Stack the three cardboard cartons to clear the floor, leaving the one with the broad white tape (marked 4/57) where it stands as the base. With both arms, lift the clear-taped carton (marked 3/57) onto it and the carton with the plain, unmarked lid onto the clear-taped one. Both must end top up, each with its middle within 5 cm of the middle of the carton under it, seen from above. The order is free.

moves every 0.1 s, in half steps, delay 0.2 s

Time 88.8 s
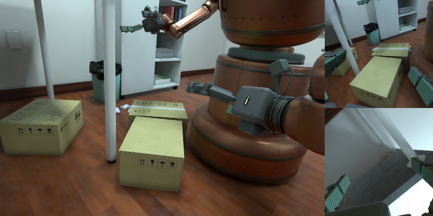C521 R468492476441507419572458444138e580447558 L538539369459519589585543530138e637490350

hold
R500504500e506512490 L500506500
R500518500e516534474 L501520502e502520499
R500538500502500499500e525558455 L502540504502500499500e503540496
R500560500e528578442 L502560504e503556496
R500572500e525586437 L503572501e502564495
R500570500e520584439 L502570499e501564493
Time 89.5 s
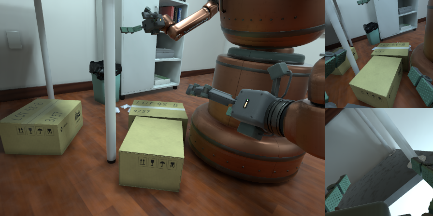C521 R468495476441508419571458444138e583454553 L538542370459519589585543530138e637495350

R501566502e515578444 L502564499e505562491
R500560500e514572447 L500560500e506560490
R502556499e513568449 L500554500e508560489
R500550500e512568447 L499550498e509558487
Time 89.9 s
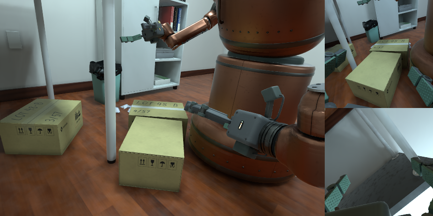C521 R468506476441508419571458444138e586466544 L538553370459519589585543530138e637504348

R500538500498500501500e513564449 L496536497498500501500e513552485
Re512550456 L496518497e512534488
R500508500
hold
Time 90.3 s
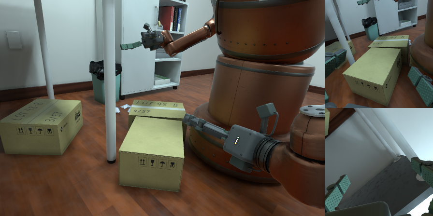C521 R468513476441508420571458444138e588476536 L538561369459519589585543530138e639513346

hold
hold
hold
R498506501500500496500
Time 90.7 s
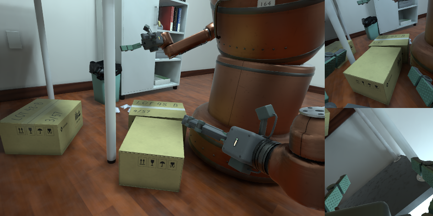C521 R468514476441507419572458444138e588477535 L537561369459519589585543530138e639513346

R495512503499500489500
R490524507498498481500
R486534509498498472500
R481546511497498461500
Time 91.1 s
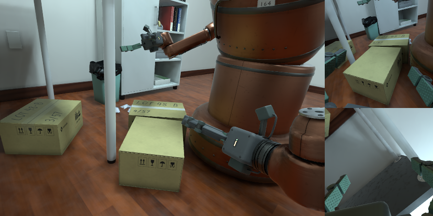C521 R468515476441509419570456444138e587477536 L538561369459519589585543530138e639513346

R477556513498500454500
R474562515498500450500
R471566514500500449500
R469568510502502448500
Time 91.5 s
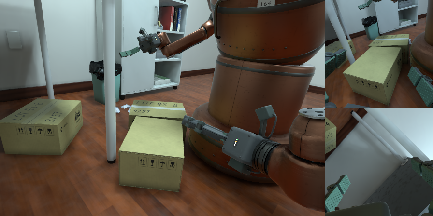C521 R465521477445518419561442446138e579473544 L538561369459519589585543530138e639513346

R467568509503504447500
R466568508505506446500
R465570506508508447500
R462572505509510449500
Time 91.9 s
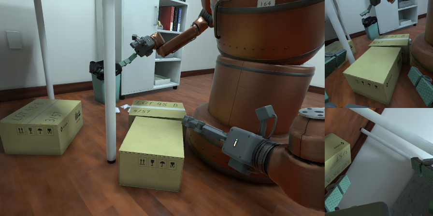C521 R460532479451533419543428445138e565468553 L538561369459519589585543530138e639513346

R461572501511512448500
R456572501511514450500
R454574498514516451500
R451574495517518452500
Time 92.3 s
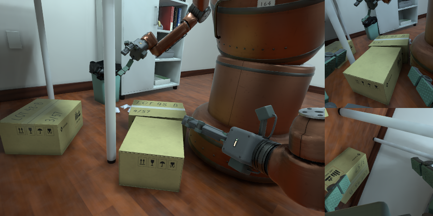C521 R454543480459548423519422441138e547463560 L538561369459519589585543530138e639513346

R450576493518520456500
R445576491519524457500
R442576490521528461500
R438574488523532465500
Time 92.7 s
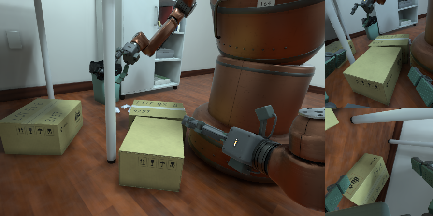C521 R447554478466563430493425435138e525458561 L538561369459519589585543530138e639513346

R436572487524534466500
R433570486525538473500
R430568485524540475500
R430562485523544482500
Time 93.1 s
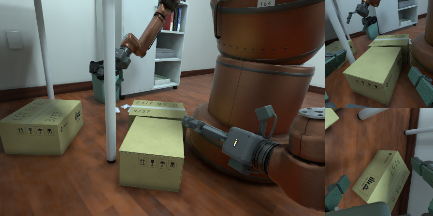C521 R438566476469577443468436430138e501454556 L538561369459519589585543530138e639513346

R429558486522546485500
R431552487520548490500
R432548488517550494500e433530439
R433544490514550498500
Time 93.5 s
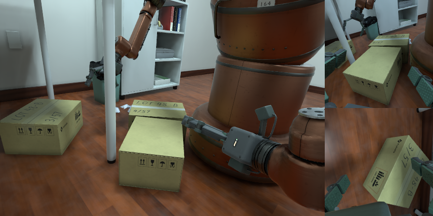C521 R427577474467585460447448434138e483455546 L538561369459519589585543530138e639513346

R436540491512552501500
R438536490509552505500
R442532490508552507500
R441528493504552509500
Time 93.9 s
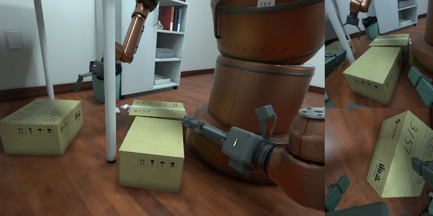C521 R417583472459588476430453447138e478462538 L537561369459519589585543530138e639513346

R445526496503552510500
R445524498500552513500
R446520499498552514500
R447518501495552518500
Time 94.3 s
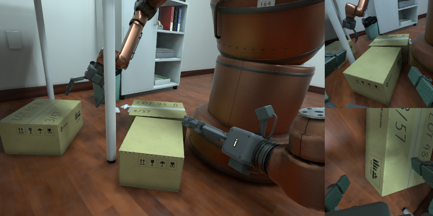C521 R408588471451587490420451467138e479474531 L538561369459519589585543530138e639513346

R448516503493550519500
R451514504492550520500
R453512505492548520500
R458510505491544518500
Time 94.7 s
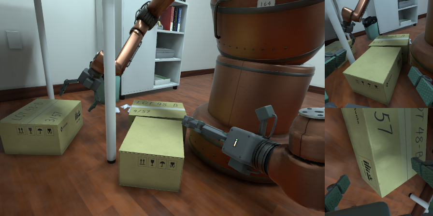C521 R400591471443582503418444490138e483486524 L538561369459519589585543530138e639513346

R462508505491538518500
R471506505492530515500
R478504504494522512500
hold
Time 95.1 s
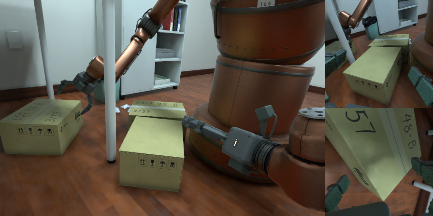C521 R393593472438577513424436511138e486495516 L538561369459519589585543530138e639513346

hold
hold
hold
hold
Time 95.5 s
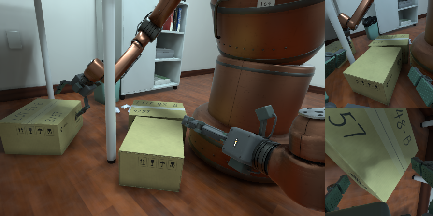C521 R391593472436575516427434518138e487497514 L538561369459519589585543530138e639513346

R500508500
R502518499500502500500
R502536499
R504550498500504500500
R503564501500504500500
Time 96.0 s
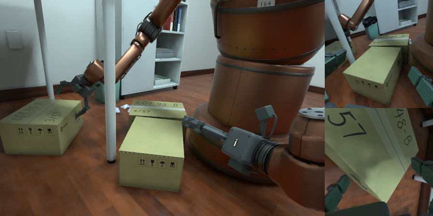C521 R391595472436575516427434519138e487498512 L538561369459519589585543530138e639513346

R502570499
R502570499
R504562498500502500500
R506548499
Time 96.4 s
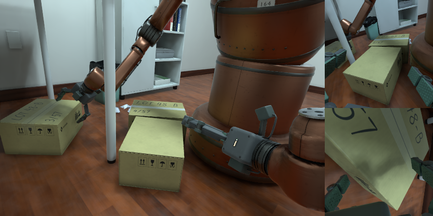C521 R391606472436575517428434520138e488503504 L537561369459519589585543530138e639513346

R513536500
R531534500498504496500
R551534500497504493500
R580532499496508491500
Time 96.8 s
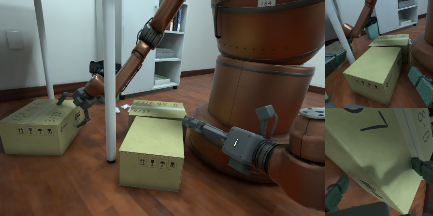C521 R390609472433572519431431520138e489506499 L538561369459519589585543530138e639513346

R603532497496510491500
R619532493495514489500
R625532488495514489500e554516529
R629532482495516489500e555516522
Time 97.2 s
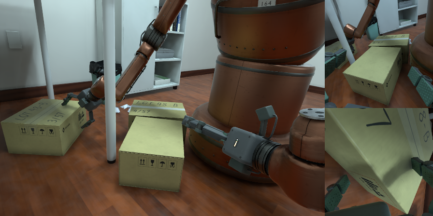C521 R400609472433571522432430522138e495507503 L538561369459519589585543530138e639513346

R631532477495516489500
R632532469495516489500
R628532462494516487500
R627532454494516487500
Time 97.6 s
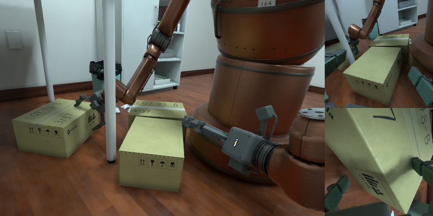C521 R416609469435571527435429527138e503510506 L538561369459519589585543530138e639513346

R623532447494516487500 L498498501
R621532442492516488500 L490492503496498500500
R615530440494514487500 L478482506494498501495
R606530440493512486500 L459464511485496501500
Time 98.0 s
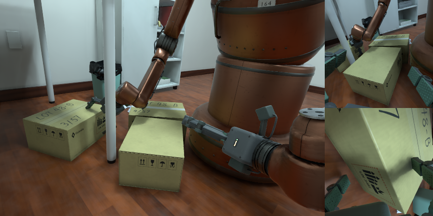C521 R432609463437570533438429533138e512514503 L537561369459519589585543530138e639513346

R594530441493510486500 L439448516479494502489
R577522452493508486500 L418430524470492501500
R560514462 L403418529463490502491
R541492475e512498510 L395412535459490502500
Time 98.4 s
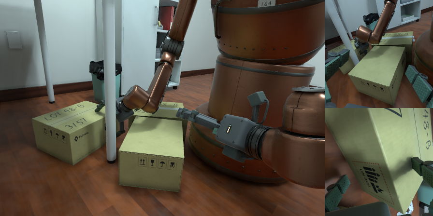C521 R444609456439571536440429537138e518517498 L530554371457528586584546527127e639513346

R523468489e503490530 L391410542454492502489
R510440497491500491500 L395412549453494503500
R497412504488502494493 L397418554450496502488
R496402500482502495500 L404430560450500502500
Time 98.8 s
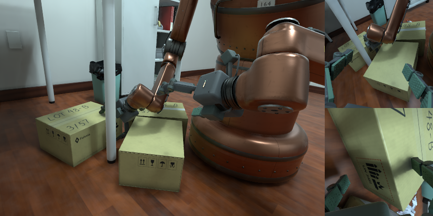C521 R449606452443574535437433539138e520517500 L514541377454546576583552519113e633514343

R503410492475504494484 L411442563449502500487
R504422485466506494500 L420454568449506500500
R500436478459508493487 L428464571450510502487
R491448478454510491500 L437478573452514501500
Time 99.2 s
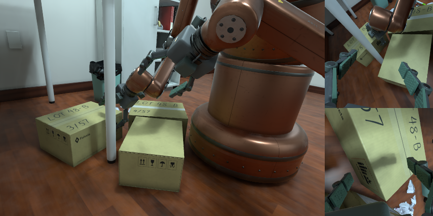C521 R448592452446580527436440548122e522513509 L500531386455565561583555504096e616514342

R481456478452512488483 L445490575452518501487
R467464483452514483500 L454502575453522500500
R455470484453516481482e480480532 L460512577454524502487
R441476489455518480500 L466524576457528503500
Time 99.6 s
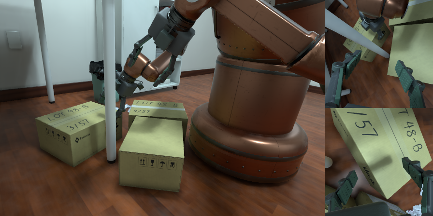C521 R446585448452587509436458564101e524511515 L491529398459578547583554482080e597511344

R429480492456518477482 L473532577460530504488
R416484496459520475500 L478542575462534505500
R409490500460522473483 L482548573463536507489
R402494505464526471500 L485554570464538508500
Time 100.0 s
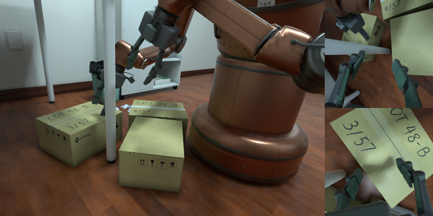C521 R437582447463593492439483577079e518508519 L486533410464587534577548458064e582508348

R398498505465528470481 L488560566467538509489
R395500508470532470500 L489562561469540510500
R393500509474534468486 L489566556472540511491
R397502512476536469500 L490568554473542513500
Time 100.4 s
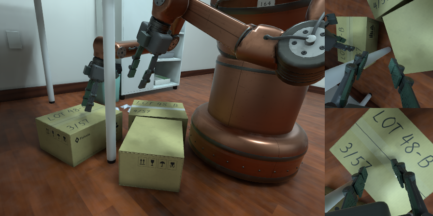C521 R421581448476595479450506586057e506506516 L483542420466591524565541436050e574505352

R401502515480538468489 L489570550474542515496e469486515
R409502515483540468500 L489570545475544517500
R416502514485542469500 L487570542477544518500
R426500513489544472500 L484570536478544519500
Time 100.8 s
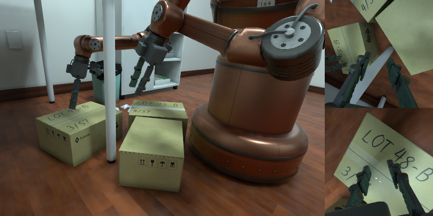C521 R406582450487595471470524592042e492503508 L482552428465592519545534418042e569503355

R434498514491544473500 L485570534481542520500
R444496514494546474500 L481568529483542524500
R455496513495546476500 L481568525483542524500e491496504
R467494509497544479500 L477568522484544526500e492496502
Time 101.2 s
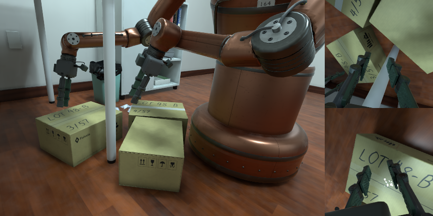C521 R395582452495595468497532595042e481500499 L479563433459590517522528406042e566502357

R476494510498540483500 L476566518484544528500e492496502
R485494505500532487500 L474564515487542528500e497498504
R489494505502524490500 L472560511489540528500
L473554509491538527500
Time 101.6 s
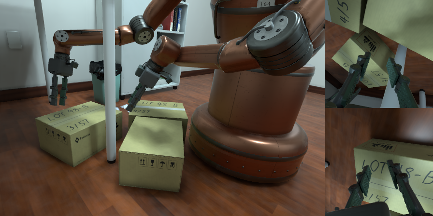C521 R390582453498594467521533592042e476499494 L475574436451585519497520402042e565502358

L474546506492534524500
L479536503493526519500
L486524502496518515500
L492514502
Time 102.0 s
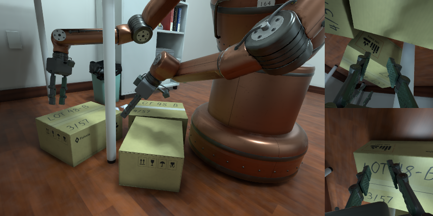C521 R389581453498595468527531591042e476498493 L471582438445580525476514404042e565502359

hold
hold
L500500500
L502500499500500500500
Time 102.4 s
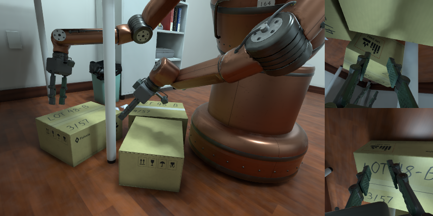C521 R389581453498595468527531591042e476498493 L470583438443578527472512405042e566503360

hold
R500498500
L500500500
R500496500
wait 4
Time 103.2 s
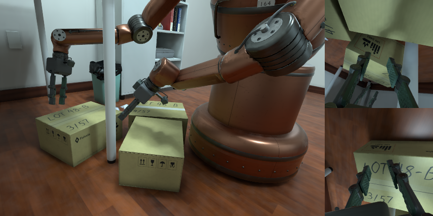C521 R389581453498595468527531591042e476498493 L470584438443578526472512405042e566503360

R493498503501500502500
R483500511500502504500
R468502522502502508500
R458508529503504512500
R452516534504504513500
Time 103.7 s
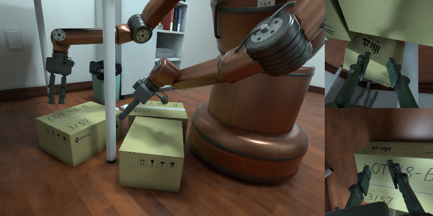C521 R387581454497595468527532591042e475498493 L470584438443578526472512405042e566503360

R452526534506504513500
R460540528505504511500
R472552520
R488562508
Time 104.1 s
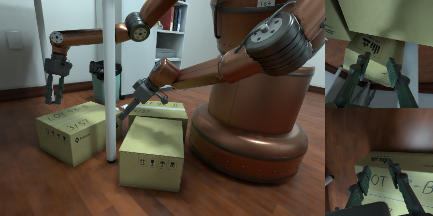C521 R380585459490595470527531591042e471495491 L470584438443578526472512405042e566503360

R498566501
R507560492
R514552487500500500500
R521540479499498498500
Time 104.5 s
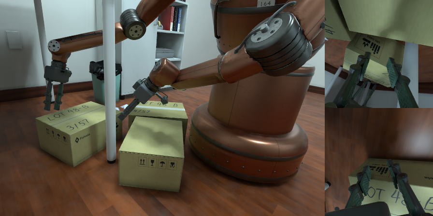C521 R379594460489595471527531591042e468493483 L470584438443578526472512405042e566503360

R524530471498498496500
R527518465499498494500
R531512458498498492500
R535508454497496490500 L499502498
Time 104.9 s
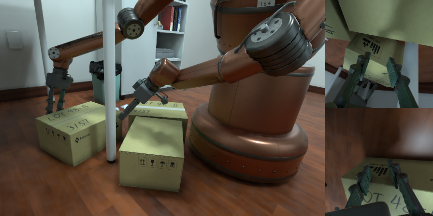C521 R382600457490595470527531591042e467494478 L470584438443578526472512405042e566503360

R540510450497494488500 L497506499
R543510450497494488500 L493514499
R541510451497494488500 L491522500498500501500
R540508454497494488500 L487530502
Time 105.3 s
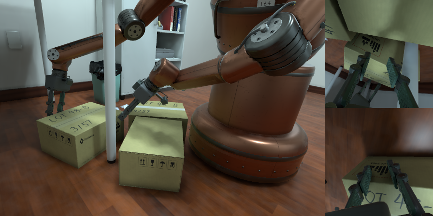C521 R385600451494595469527531591042e468495476 L470584438443578526472512405042e565503360

R535508458497496490500 L487536502
R530506465497496490500 L487538502
R525506473498496492500 L488540499
L489540501e495502536
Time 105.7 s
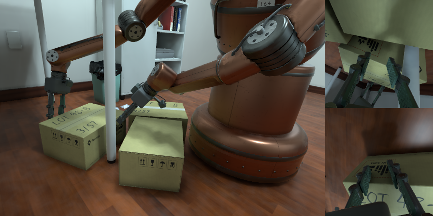C521 R390601445499595468528531591042e469496474 L468590438443578526472511405042e565504365

R514502491497496495500 L492540502e496502538
R508502507 L492538502e494502538
R506502522 L493536503e497504539
R505500533 L492530502e498504537
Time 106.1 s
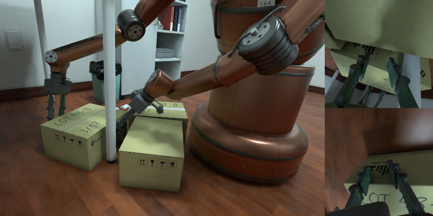C521 R391602443501594467527531591043e468495472 L466596438443578526472511405042e565504371

R502500537 L493524503e499502534
R502496532 L494518501e498502528
R501498526 L495512503e497500521
L497508499e497502512
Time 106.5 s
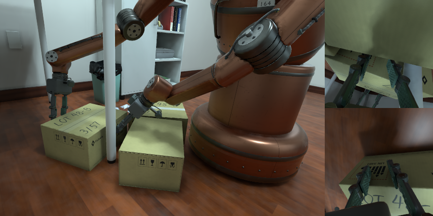C521 R392602447502594467527532591042e467494474 L465600438443578526472511405042e565505376

R502498508
hold
R501498502
hold
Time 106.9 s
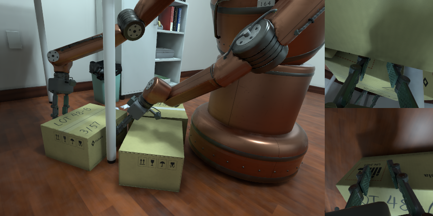C521 R392602450503594467527531591042e468495476 L464601438443578526472511405042e565505377

hold
hold
R501498502 L498500501
R504498505499500498500 L495500503
R508498507498500496500 L492500506499502503500
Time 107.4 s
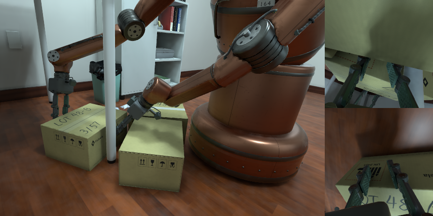C521 R392602450503594467527531591042e468495476 L464601438443578526472511405042e565505377

R514498511497502495500 L488498508
R519498511497502493500 L484498508500504504500
R523500511497502493500 L478498509502504504500
R527500505 L474498510
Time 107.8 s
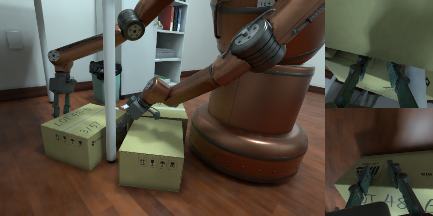C521 R394602451504594466528532591042e468495477 L463601439442577526471510405042e564504380

R529496499 L472494511
R530490494498498496500 L467486509
R531478491 L461474512499496503500
R528462489498492492497 L457454516500494504497
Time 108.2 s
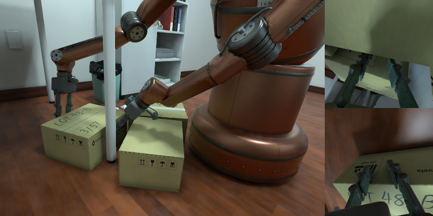C521 R395601452503594465529532590042e471498481 L461601440443577528468511406043e562503382

R523448487497490490500 L451436519501492506508
R515444486498490487500 L446422522502490508500
R515448486498490486500 L446422522503488510490
R519462489498492486500 L449434518503490510500
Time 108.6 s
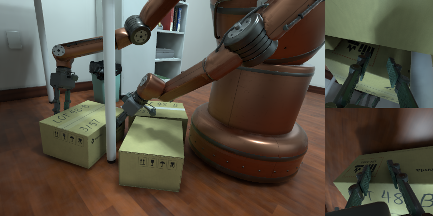C521 R392594451502594466525533591042e474499486 L458597442444579525472510405042e559501381

R523474489 L454446516503492510500
R529488491 L459460511
R534498492497498484500 L464470508503496510506
Le491492518
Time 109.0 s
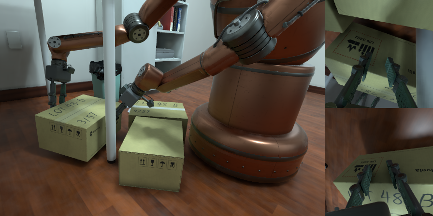C521 R390588450502594466521533592039e472497486 L456591443443579523475511404035e558499380

R539506494498500483503
hold
R539506492
L470482506
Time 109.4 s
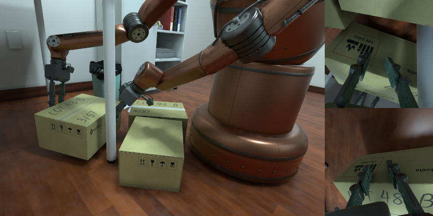C521 R389588450503594466520533592042e472497486 L455590443443579523476511404041e557499380

hold
hold
R537498502498502481504 L468472511501500511503
R534486510 L467462518
R529468528497504479500 L464442531501502511500
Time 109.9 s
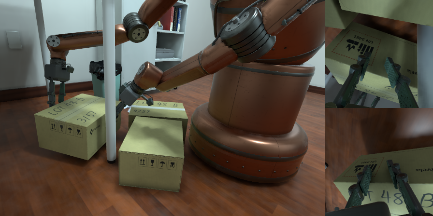C521 R389588450503594466520533592043e472497486 L455590443443579523476511404043e557499380

R525450543497506479500 L460426542501504511500
R522432560496508478500 L459408553502506513500
R522418574496510478500 L457394563502508513500
R525408584495510476500 L460384568502510513500e462464505
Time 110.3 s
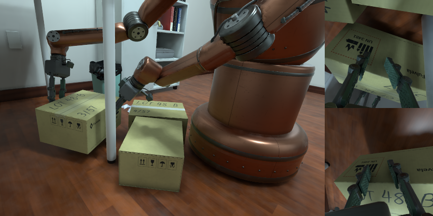C521 R388581456504594465522533592045e471495491 L454583448443578525473511404045e554497378

R529404588495512476500 L465382570503512512500e460460504
R538404593494514474500 L472384571503514512500e461460501
R547408593494514474500 L480388570504514513500e467464500
R559412594493516472500 L491392569504516513500
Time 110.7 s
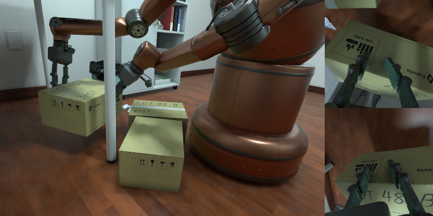C521 R387567470506593463529534590046e471491502 L452568457444577529467511406045e549491377

R570418595493518472500 L501398566504518513500
R585426592491520471500 L514408560504520513500
R599436590491522471500 L524418555504522513500
R613448583488524470500e575494590 L536430547506524513500
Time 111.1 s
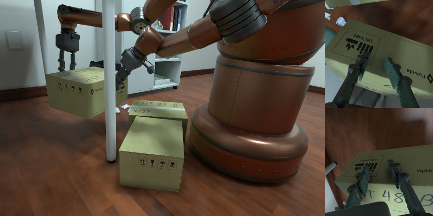C521 R392553486508592461538533586046e476488514 L456554466445576536457511410045e545487373

R624460578488524470500e586490596 L547442542506526513500
R636472570486526471500e602484604 L554454534506528513500
R643482562485526474500e612484599 L560464529506528513500
R650492554485526474500e623494585 L566474521506528513500
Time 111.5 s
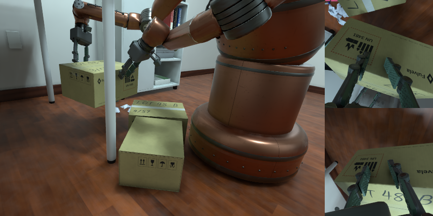C521 R405546500510589456550533580046e488486529 L466547471449574544444511418045e545485366

R655500545483526475500 L569484518508528512500
R658508537483526475500 L570490511508528512500e516504455
R659514530482528476500 L568498507508528512500e517502456
R658518523482528477500 L567500505507528510497
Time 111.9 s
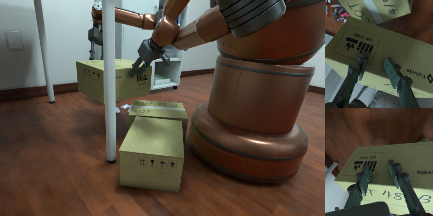C521 R424546511509587451563533570046e508486541 L479546471456572554431511429045e546484357

R658520519481528478500 L566506504507528510500
R657524513481528480500 L565508502509528509500
R657524508480530481500 L563510501509530509500
R657526504478530482500 L560510500509532509500
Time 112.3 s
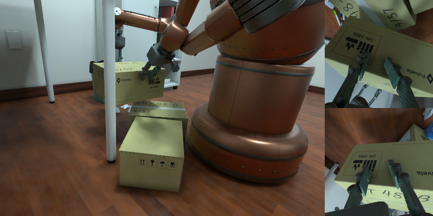C521 R444549518505584445575533558046e530488544 L492549469465570562419511442045e548481348

R656526500477532484500 L555510500509532509500
R655524498477534484500e651506463 L551508500511534508500
R655522494475536485500e650504452 L547506500510536506500
R651516491476538487500e646500443 L537502502512540506500
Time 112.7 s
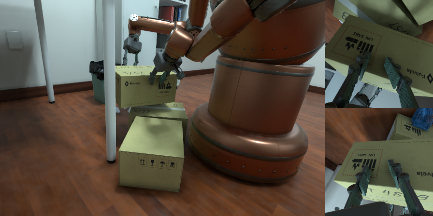C521 R465553522498580440585533541046e553489542 L503553465477568569409511459045e547475341

R646512489474540488500 L529498504512542506500
R633506487473540491500 L517492507512542506500
R619504485474540493500 L508488512511540504500
R597506480475534494500 L502492517510534502500
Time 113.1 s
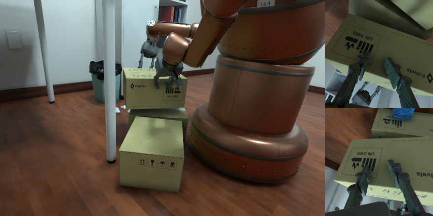C521 R486555526487575435592533519046e576488534 L508555461494566575402511483045e537460342

R574512478479528494500 L496500520508528503500
R550524474482518495500 L496514524507516501500
R529534473 L497524526507508501500
R515540471 L499530530
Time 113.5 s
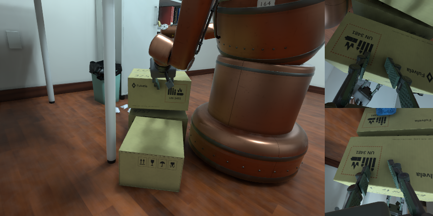C521 R499557527476571434595532500046e588486526 L508556459508564576401510502044e529448353

R506540471488500499500 L501532529
R503532470 L501524530505496502500
R501524470 L503516530
R501514470 L503506530
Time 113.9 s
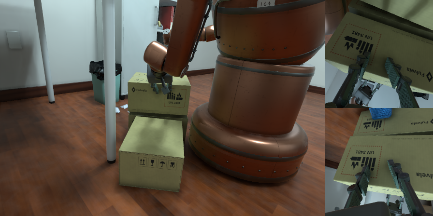C521 R500563527475570433595532498046e588488524 L507562458510564576401510505045e529452357

hold
hold
hold
R499500471490496498503 L502496523505496497503
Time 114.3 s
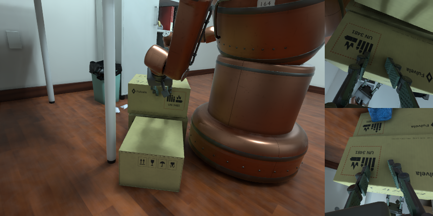C521 R501565528474570433595532497046e587488524 L507563459509564576401509505045e530454357

R499500476 L502496519
R500498487 L503494510
R499494498 L504490500
R501484511493498499500e488500512 L505482487
R501472524 L503470474
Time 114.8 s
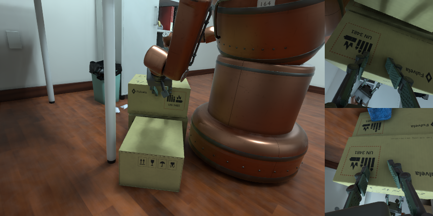C521 R501565528475569432595532498049e586488525 L507564459509563577401509504049e530454356

R501452535 L502454463
R500432538 L498438459
R496412529500498500500 L500426467501500502500
R489400519501494502497 L499424471500502504497
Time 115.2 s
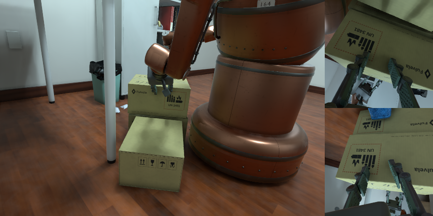C521 R501561531476568430595532497049e586486528 L508559455509562578401510503049e530450350

R475398503502486504500 L498436479498504510500
R461402488503476505496e478474542 L498456479497506512496
R444414472503466507500 L498484479496510520500
R433426457504460509500 L498508479494512525500
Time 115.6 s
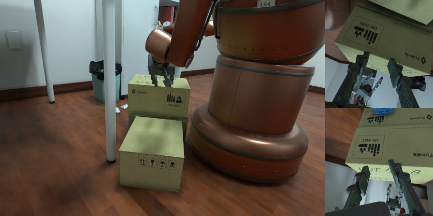C521 R499546534478568430595532501046e586480533 L507548451507563577400507504046e530442344

R427438442503454512500 L501526475492514529500
R427446431504452513500 L503536474491514531500
R433454421504450513500 L507538472490516534500
R438462412504450513500e418492546 L511538472491516536500
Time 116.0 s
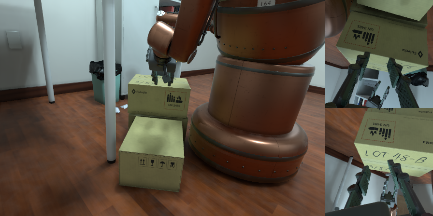C521 R489535527489569429591536521045e577479541 L507549447504566575401495510045e533443340

R446472402502450513500e415488545 L515538471490516538500
R453480394502450513497 L518538469488518539500
R462490385500450513497 L524538466487518542500
R469500377500450513497 L527538465485518543500
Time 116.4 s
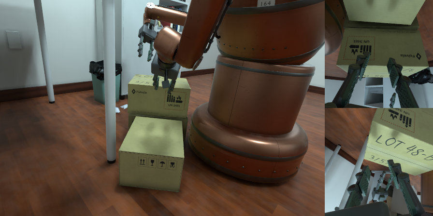C521 R479529514504570429579541545045e564478548 L509555443497570571404477519045e538450334

R477510369500452513500 L533540462485518543500
R483520364500454513500 L537538462483520544497
R489530363497458512500e424552472 L540536463483520544500
R494540363497460512500e429556463 L542534462482520546500
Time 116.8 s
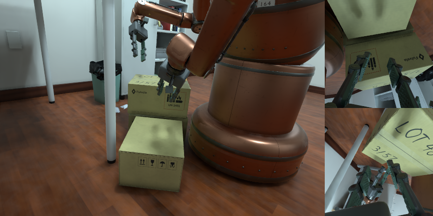C521 R475529495518571432562546564042e550482548 L513561438488574566414459530045e546459327

R497548366494462512500e434560456 L543534461482520546500
R501554369494464512500e439558452 L546532462482520544500
R503562374494468512500 L546532462482520544500
R505568378493470512500 L548532461481520543500
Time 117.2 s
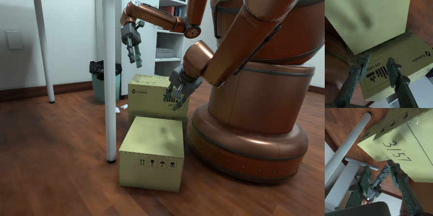C521 R474536474528571436543550575042e540491542 L519567432476576561430443543042e556467321

R504574385493474512500 L548532461482520544500
R502580390493476512500 L548532461481520543500
R501586397493480512500 L549532463481520543500
R499588405493482512500 L549530463479520544500
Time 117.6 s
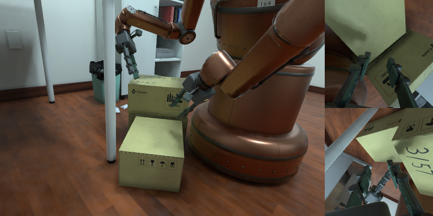C521 R474546456534571438528555578042e532499534 L526571426465575557450434556042e567475316

R496592413491484513500e478546433 L547532464479522544500
R491594422491486513500e479544434 L546532462479522544500
R487598433490488512500e482540435 L545532465479522544500
R482598444490490512500 L545532465480522541500e594540488
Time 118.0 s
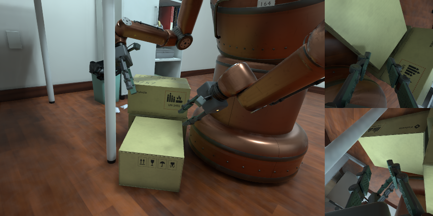C521 R474560441536570438516560578042e528506524 L534576420454572553472432568042e579481313

R480592454490492512500 L542530467481520538500e598540491
R479582466492494511500 L537526471483518533500e589532495
R482564476494496510500 L529522477486514527500e564524498
R486546485 L519516484492510520500
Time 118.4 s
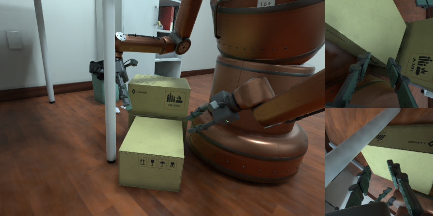C521 R471575432536568436509565575042e524511515 L540581415445566551495436577042e593487312

R492526493498500505500 L512508492494506512500
hold
hold
hold
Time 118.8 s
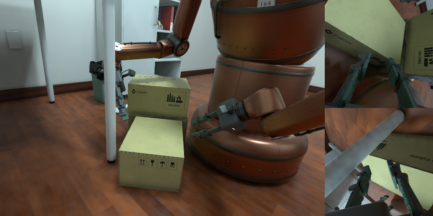C521 R469582430534568435505567574042e523512512 L543584413441563551506440580042e598489312

R500500500 L500500500
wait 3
R500506500 L500506500
R500516500 L500516500501498502500
R502530499 L501532502
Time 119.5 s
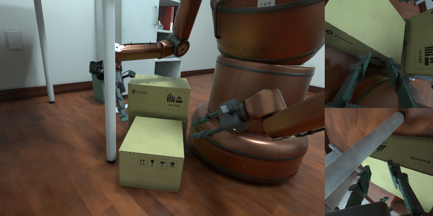C521 R469582430534568435505567574042e523512512 L544584412441563551506441580042e598489312

R504544498500498500500 L501546502500496504500
R504560498 L499562503500496504500e508538534
R504572498 L497574504500496504500e500540542
R506578499500498500500 L490580503e490540547
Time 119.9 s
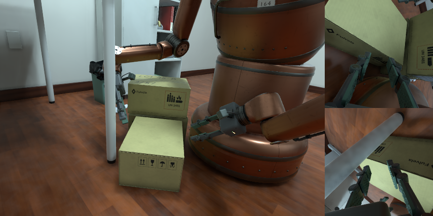C521 R469587430534568435505567574042e522513510 L544588413440562550506441580042e600493315

R509576500501498497500 L486578502e481536549
R513568498500496496500 L481568502499498503500e480532545
R516556497501494493500 L479556503
R521540497500492491500 L479540502499496503500
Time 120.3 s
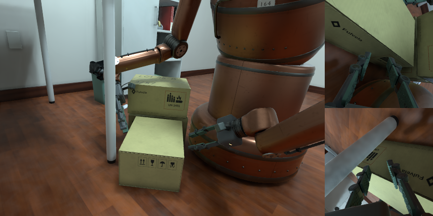C521 R470599429535568435505568573042e519515505 L542600413438561549506441580042e598499322

R521524497500490491500 L478524500
R521508497 L480510501499498503500
R522496496499494494500 L481496498
R522482494 L484482494
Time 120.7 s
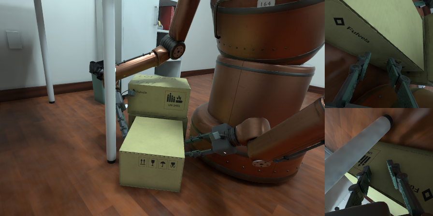C521 R473605429541566437505568573042e516515502 L539606413436560548505441580042e595501326

R522470491501500497500 L481468489
R523456487501502497500 L478452482501502502500
R522448485501504497500 L479442475
R522448481 L481440469501504502497
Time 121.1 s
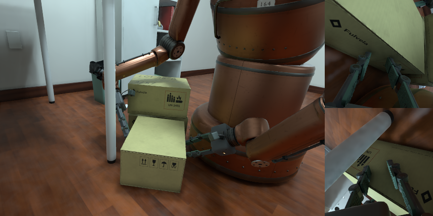C521 R474602428542566437505567574042e518515504 L539605413437560549506441581041e596499324

R522452481498502496500 L482444471502504504508
R520462481 L482454476500502504490e486464467
R520472486498500496500 L482464482500502504497e487474477
hold
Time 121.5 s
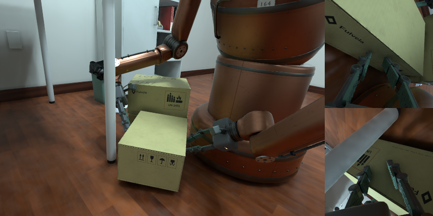C521 R475595426540566436508567574042e522515506 L538597408439561551508441580040e595493317

hold
L484490499502498504500
R513498496499498498497
hold
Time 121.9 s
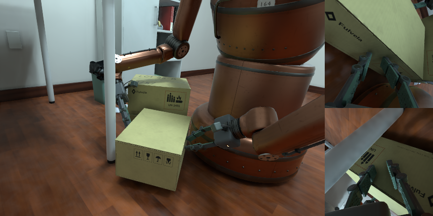C521 R476592425539565435509567573040e523514507 L538594406439561551509441581038e595491315

hold
hold
hold
R513488494499498498504 L487482500502498504505
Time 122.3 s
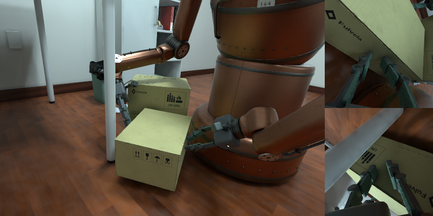C521 R476592425539565435508567573038e523514507 L538594406439560551509441580037e595491315

R514474491 L488468497
R515448486 L488444493
R514424482498496496497 L489420487
R516400477 L490394485501500506497e518446449
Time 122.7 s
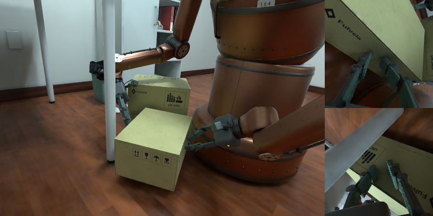C521 R476590425539566435508567573043e524514508 L538592406438560551509441580043e596490313

R516380474 L494374483e517432443
R518366473 L494362483502498508500e513424440
R520360477499498494500 L497354484e512418443
R520358481e498490519 L496352487502498508500e510418446
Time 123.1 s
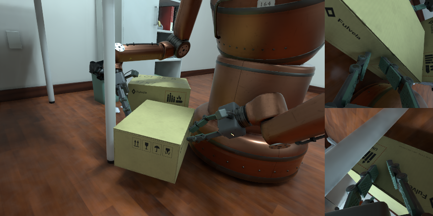C521 R477575422540565436508567574041e524513512 L538578403438560551509441580042e599480305

R498508501500500500500e499500498 L496500497498500501500
L498498501500500500500
R495578509 L503498501
hold
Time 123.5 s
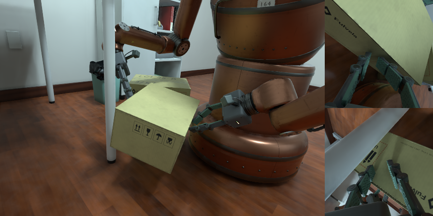C521 R477561420540566436508567574043e524512513 L539572402437559550509441580040e599478303

hold
R508502498500500500505 L489496501502498504505
R513500496 L486496502502496508504
R517500494 L482498504503494512500
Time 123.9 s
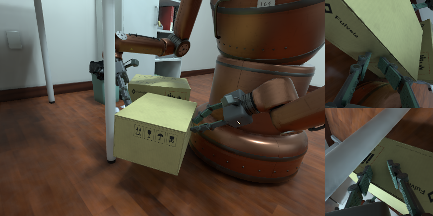C521 R476569421540566436508567574043e524512513 L540572403438560550508441580041e600478303

R520502495 L483498506504492518496
L482496504507490523500
R516504497 L482496504507488528500
R515506495 L485496505508488530500
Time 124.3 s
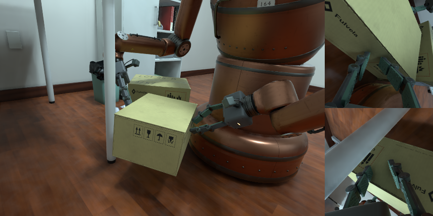C521 R477569421539566435509567574047e525512513 L539573403434556549508440580045e602482305

L487498506507486528500
R513504494499498498497 L487496506507488528500
R511504495499498498500 L488496508508490525500
L487496506506492522496
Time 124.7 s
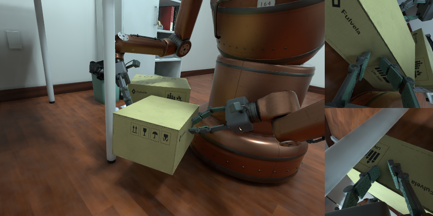C521 R477570421539566436508567574046e525512513 L539573403424546546511439578045e607488309

L487494506505494515509
R513500494 L487494506503496512490
L487492504502498508504
L489494505500500504497
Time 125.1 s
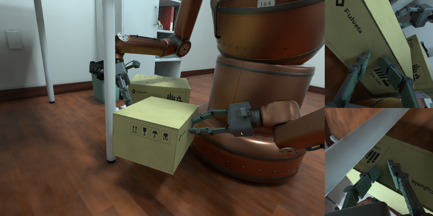C521 R477570421539566436507567574045e525512513 L539573403418537543513437577046e609491312

hold
hold
hold
hold
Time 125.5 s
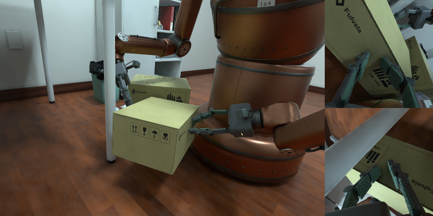C521 R477570421539566436507567574045e525512513 L539573403417536543513437577046e609492312

hold
L486494502502502504496e501504502
L487494504502502504509e531510505
Le560516509
L487492504501500502507e579520515
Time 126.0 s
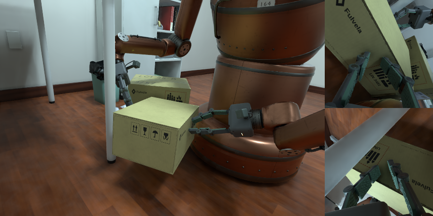C521 R477570421539566436507567574045e525512513 L539574403417536543513437577047e611492312

Le584520522
Le581520525
Le578520529
Le573520531
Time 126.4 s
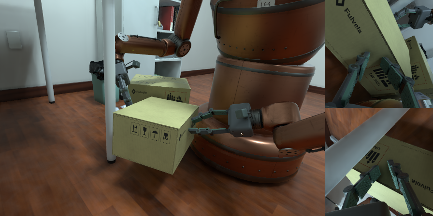C521 R477570421539566436507567574045e525512513 L539573403417536543513437577046e624495314

L488494503500502504509e568520534
L487494502e554516529
Le533512522
L487494502501500502507
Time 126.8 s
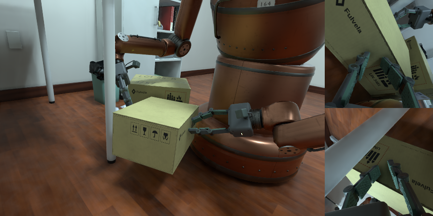C521 R477570421539566436507567574045e525512513 L539573403417535543513437577047e636497319

hold
hold
L487492506501500502509
hold
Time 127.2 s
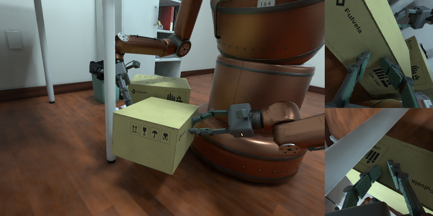C521 R477570421539566436507567574045e525512513 L539574403417536543513437577046e639498321

hold
L487492504500502504507
hold
hold
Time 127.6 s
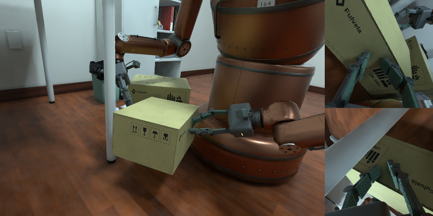C521 R478570421539566436507567574045e525512513 L539574403417536543512437577047e639498321

hold
hold
R511490495498500496503 L487482504501502502510
R510478497 L487470504501502502503
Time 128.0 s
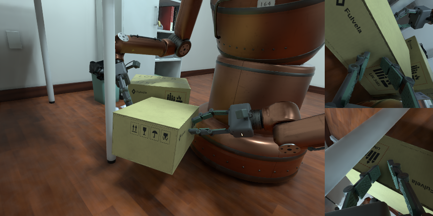C521 R477570421539566436507567574045e525512513 L539574403417536543513438577046e639498321

R509456500 L485448505500504500500
R509436505499502494495 L487430504500506500500
R510414506498502492500 L487408504501510497500
R511398508497504490500 L486392502500510496500
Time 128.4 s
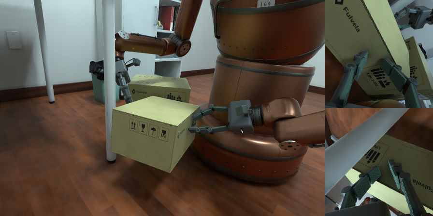C521 R477566422539566436507567574049e525512514 L539569403418537544513438577051e641496320

R512388507497502490500e495488522 L487380502500510496500
R515384504497502488500 L490374503500510496496
R518382500497500488490 L496370500500510496500
R521384498496498487490 L500370500500510496500
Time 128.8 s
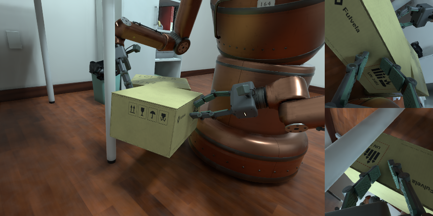C521 R478550424540565435511567574047e524509518 L538553403422540547514437577051e652493320

R529384495495496485505 L505370497500508496500
R533386495496492482507e470488508 L511376499500506496500
R537394502497490479500e464480517 L517384507499506494500
R537402513496490478500e457464539 L521394521501504493500
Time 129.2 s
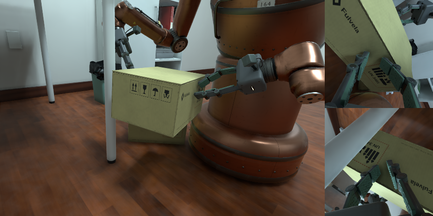C521 R479533424544562435514567573048e520507521 L540535402426544550514437576050e667494332

R536420534496490478495e468456553 L520412541503506492500
R534436552496492478500 L516430557504506494500
R528458575497496479500 L506452573505510496500
R520476592497502484490e537448571 L495470582504512498500
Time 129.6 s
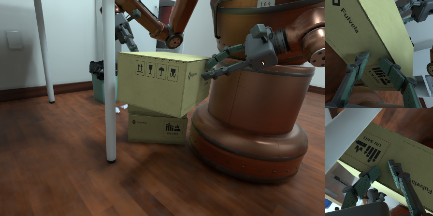C521 R483520428553557437517566573048e515501528 L544521406429548552512435575050e670495337

R514492607497508488500e552436584 L483486588503516501500
R508498612498514492505 L476492589503518501500
R507502615499518494507 L469496588502522504500e417556522
R504502614500520496500 L468498585502524504500
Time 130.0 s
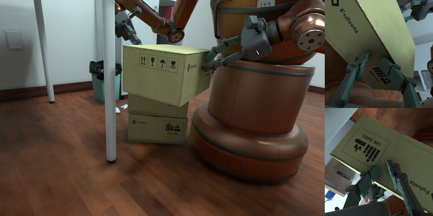C521 R484517444554553435523565572044e521493539 L543518417433548557515434574049e665502344

R505502615499524498500 L466500581502526504500
R507502615500526500500 L462498578503526505500
R508502614500528500500 L461498576504528505500
R510500613500530500500e603462524 L459496576503530505500
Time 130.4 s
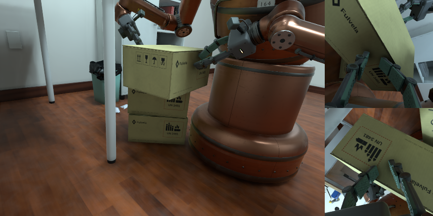C521 R483518462546553429532565569050e534485547 L539519429440548564524434571049e653509346

R512498612502532499500e604464517 L458496574503532505500
R515498613503534501500 L457494572503534505500
R519496613503536501497 L456492570504534505500
R523496611503538501500 L454492571504536505500
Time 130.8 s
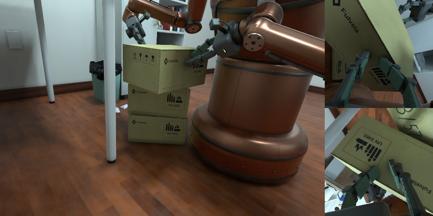C521 R484518480533554423542565564050e549479551 L533519439450546573535434566049e637514346

R526496609504540503500 L453490569504538505500
R530494608505542502500e610464484 L452490570504540505500
R534492606505546502500 L452490570504542505500
R539492603505548502500 L449488569504544505500
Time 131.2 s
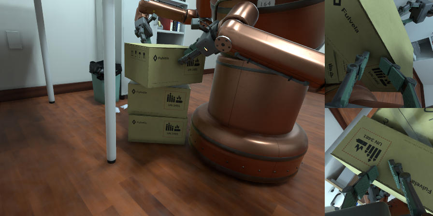C521 R486518498516557419553564555050e565473551 L527519448464545582547433558049e618515346

R541494598505548502500 L451490568504544505500
R543496588505546502500 L453490563504544505500
R538504575505540502500 L461498557506538504500
R534514557505532502500 L468508549506532504500
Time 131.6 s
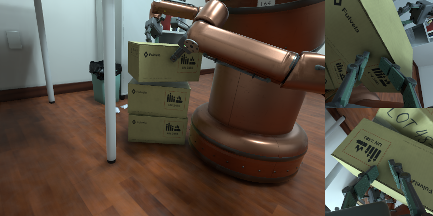C521 R491517515494560420564564543050e581468546 L519518457482544588559433545049e598513348

R525526537503522501500 L478522537504522503500
R516536519502514499500e524518471 L486532527504514503500
R509542505500508500500e509522478 L493538519
R505542497e500526482 L497538512
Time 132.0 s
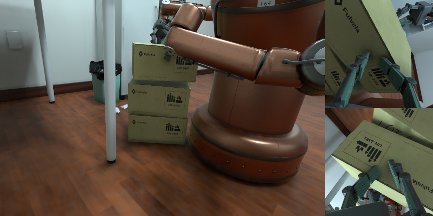C521 R495520523482561423570563534049e590466541 L515521462494542590565433536049e588512353

R504534494 L500530509
R501526493 L500522509
R500518491 L502512508
hold
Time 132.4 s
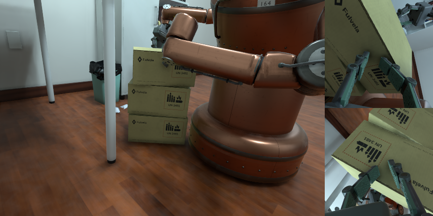C521 R496525524481562424570563533048e590469539 L514526462495542591565433534049e589513354

R500506491
hold
hold
R499502494498500501503 L503502505500502500503
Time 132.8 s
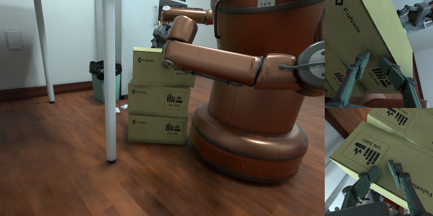C521 R496526524481562424570563533048e589470539 L514527462495541591566433534049e589513354

R499502498 L503502501
R496500506 L505500493
R494496516 L507496483
R493484526 L507484472500502500500
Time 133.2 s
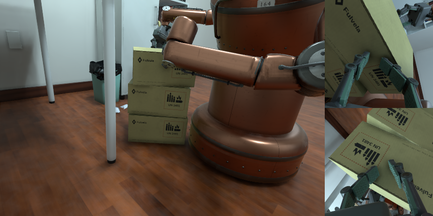C521 R496527524481561423570563533053e589470539 L514527462495541591566433534053e589513354

R492470533 L506468466
R491448536 L504444462
R488430535502500499522 L502426463500502500522
R484412530 L502412463
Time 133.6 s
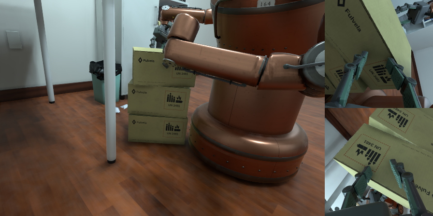C521 R494523528481561423570563533057e587468542 L515524458495541591566433534057e590512351

R483402528500500500540 L500406462500500500540
R481406525500500500540e488456530 L503418461500500500540
R481416525498500501540e483464528 L504436458500500500540
R481438520498500501540 L504458462500500500540
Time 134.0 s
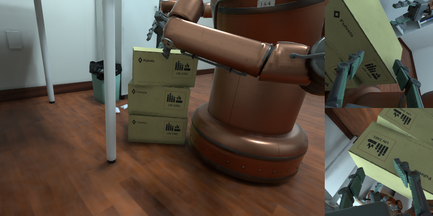C521 R492510533481562424570563533082e586460547 L516510452495542591566433534082e587509344

R484456517498500501540 L505476469502502499540
R490474512500500500539 L504488480502500499539
R495488507500500500500 L502496490
hold
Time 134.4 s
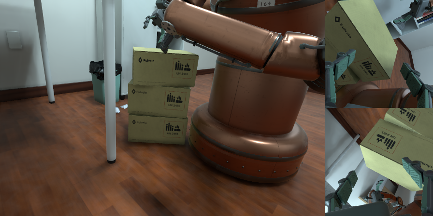C521 R489501536481561423570563533117e584457550 L516505447496541591566433534117e587507340

hold
hold
hold
hold
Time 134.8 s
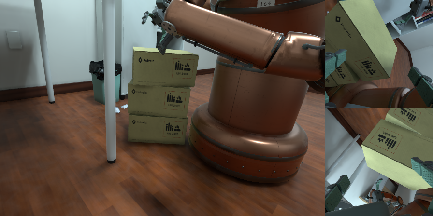C521 R489501536481561423570563533138e583456551 L516505446496541591566432534138e587507340

hold
R502500499
hold
hold
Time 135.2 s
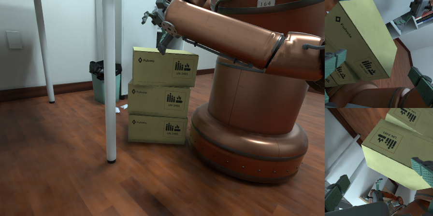C521 R489501536481561423570563533138e583457551 L516505446496541591566432534138e587507340

hold
hold
hold
hold
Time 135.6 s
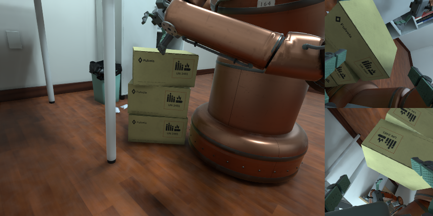C521 R489501536481561423570563533138e583457550 L516505446496541591566432534138e587507340

done
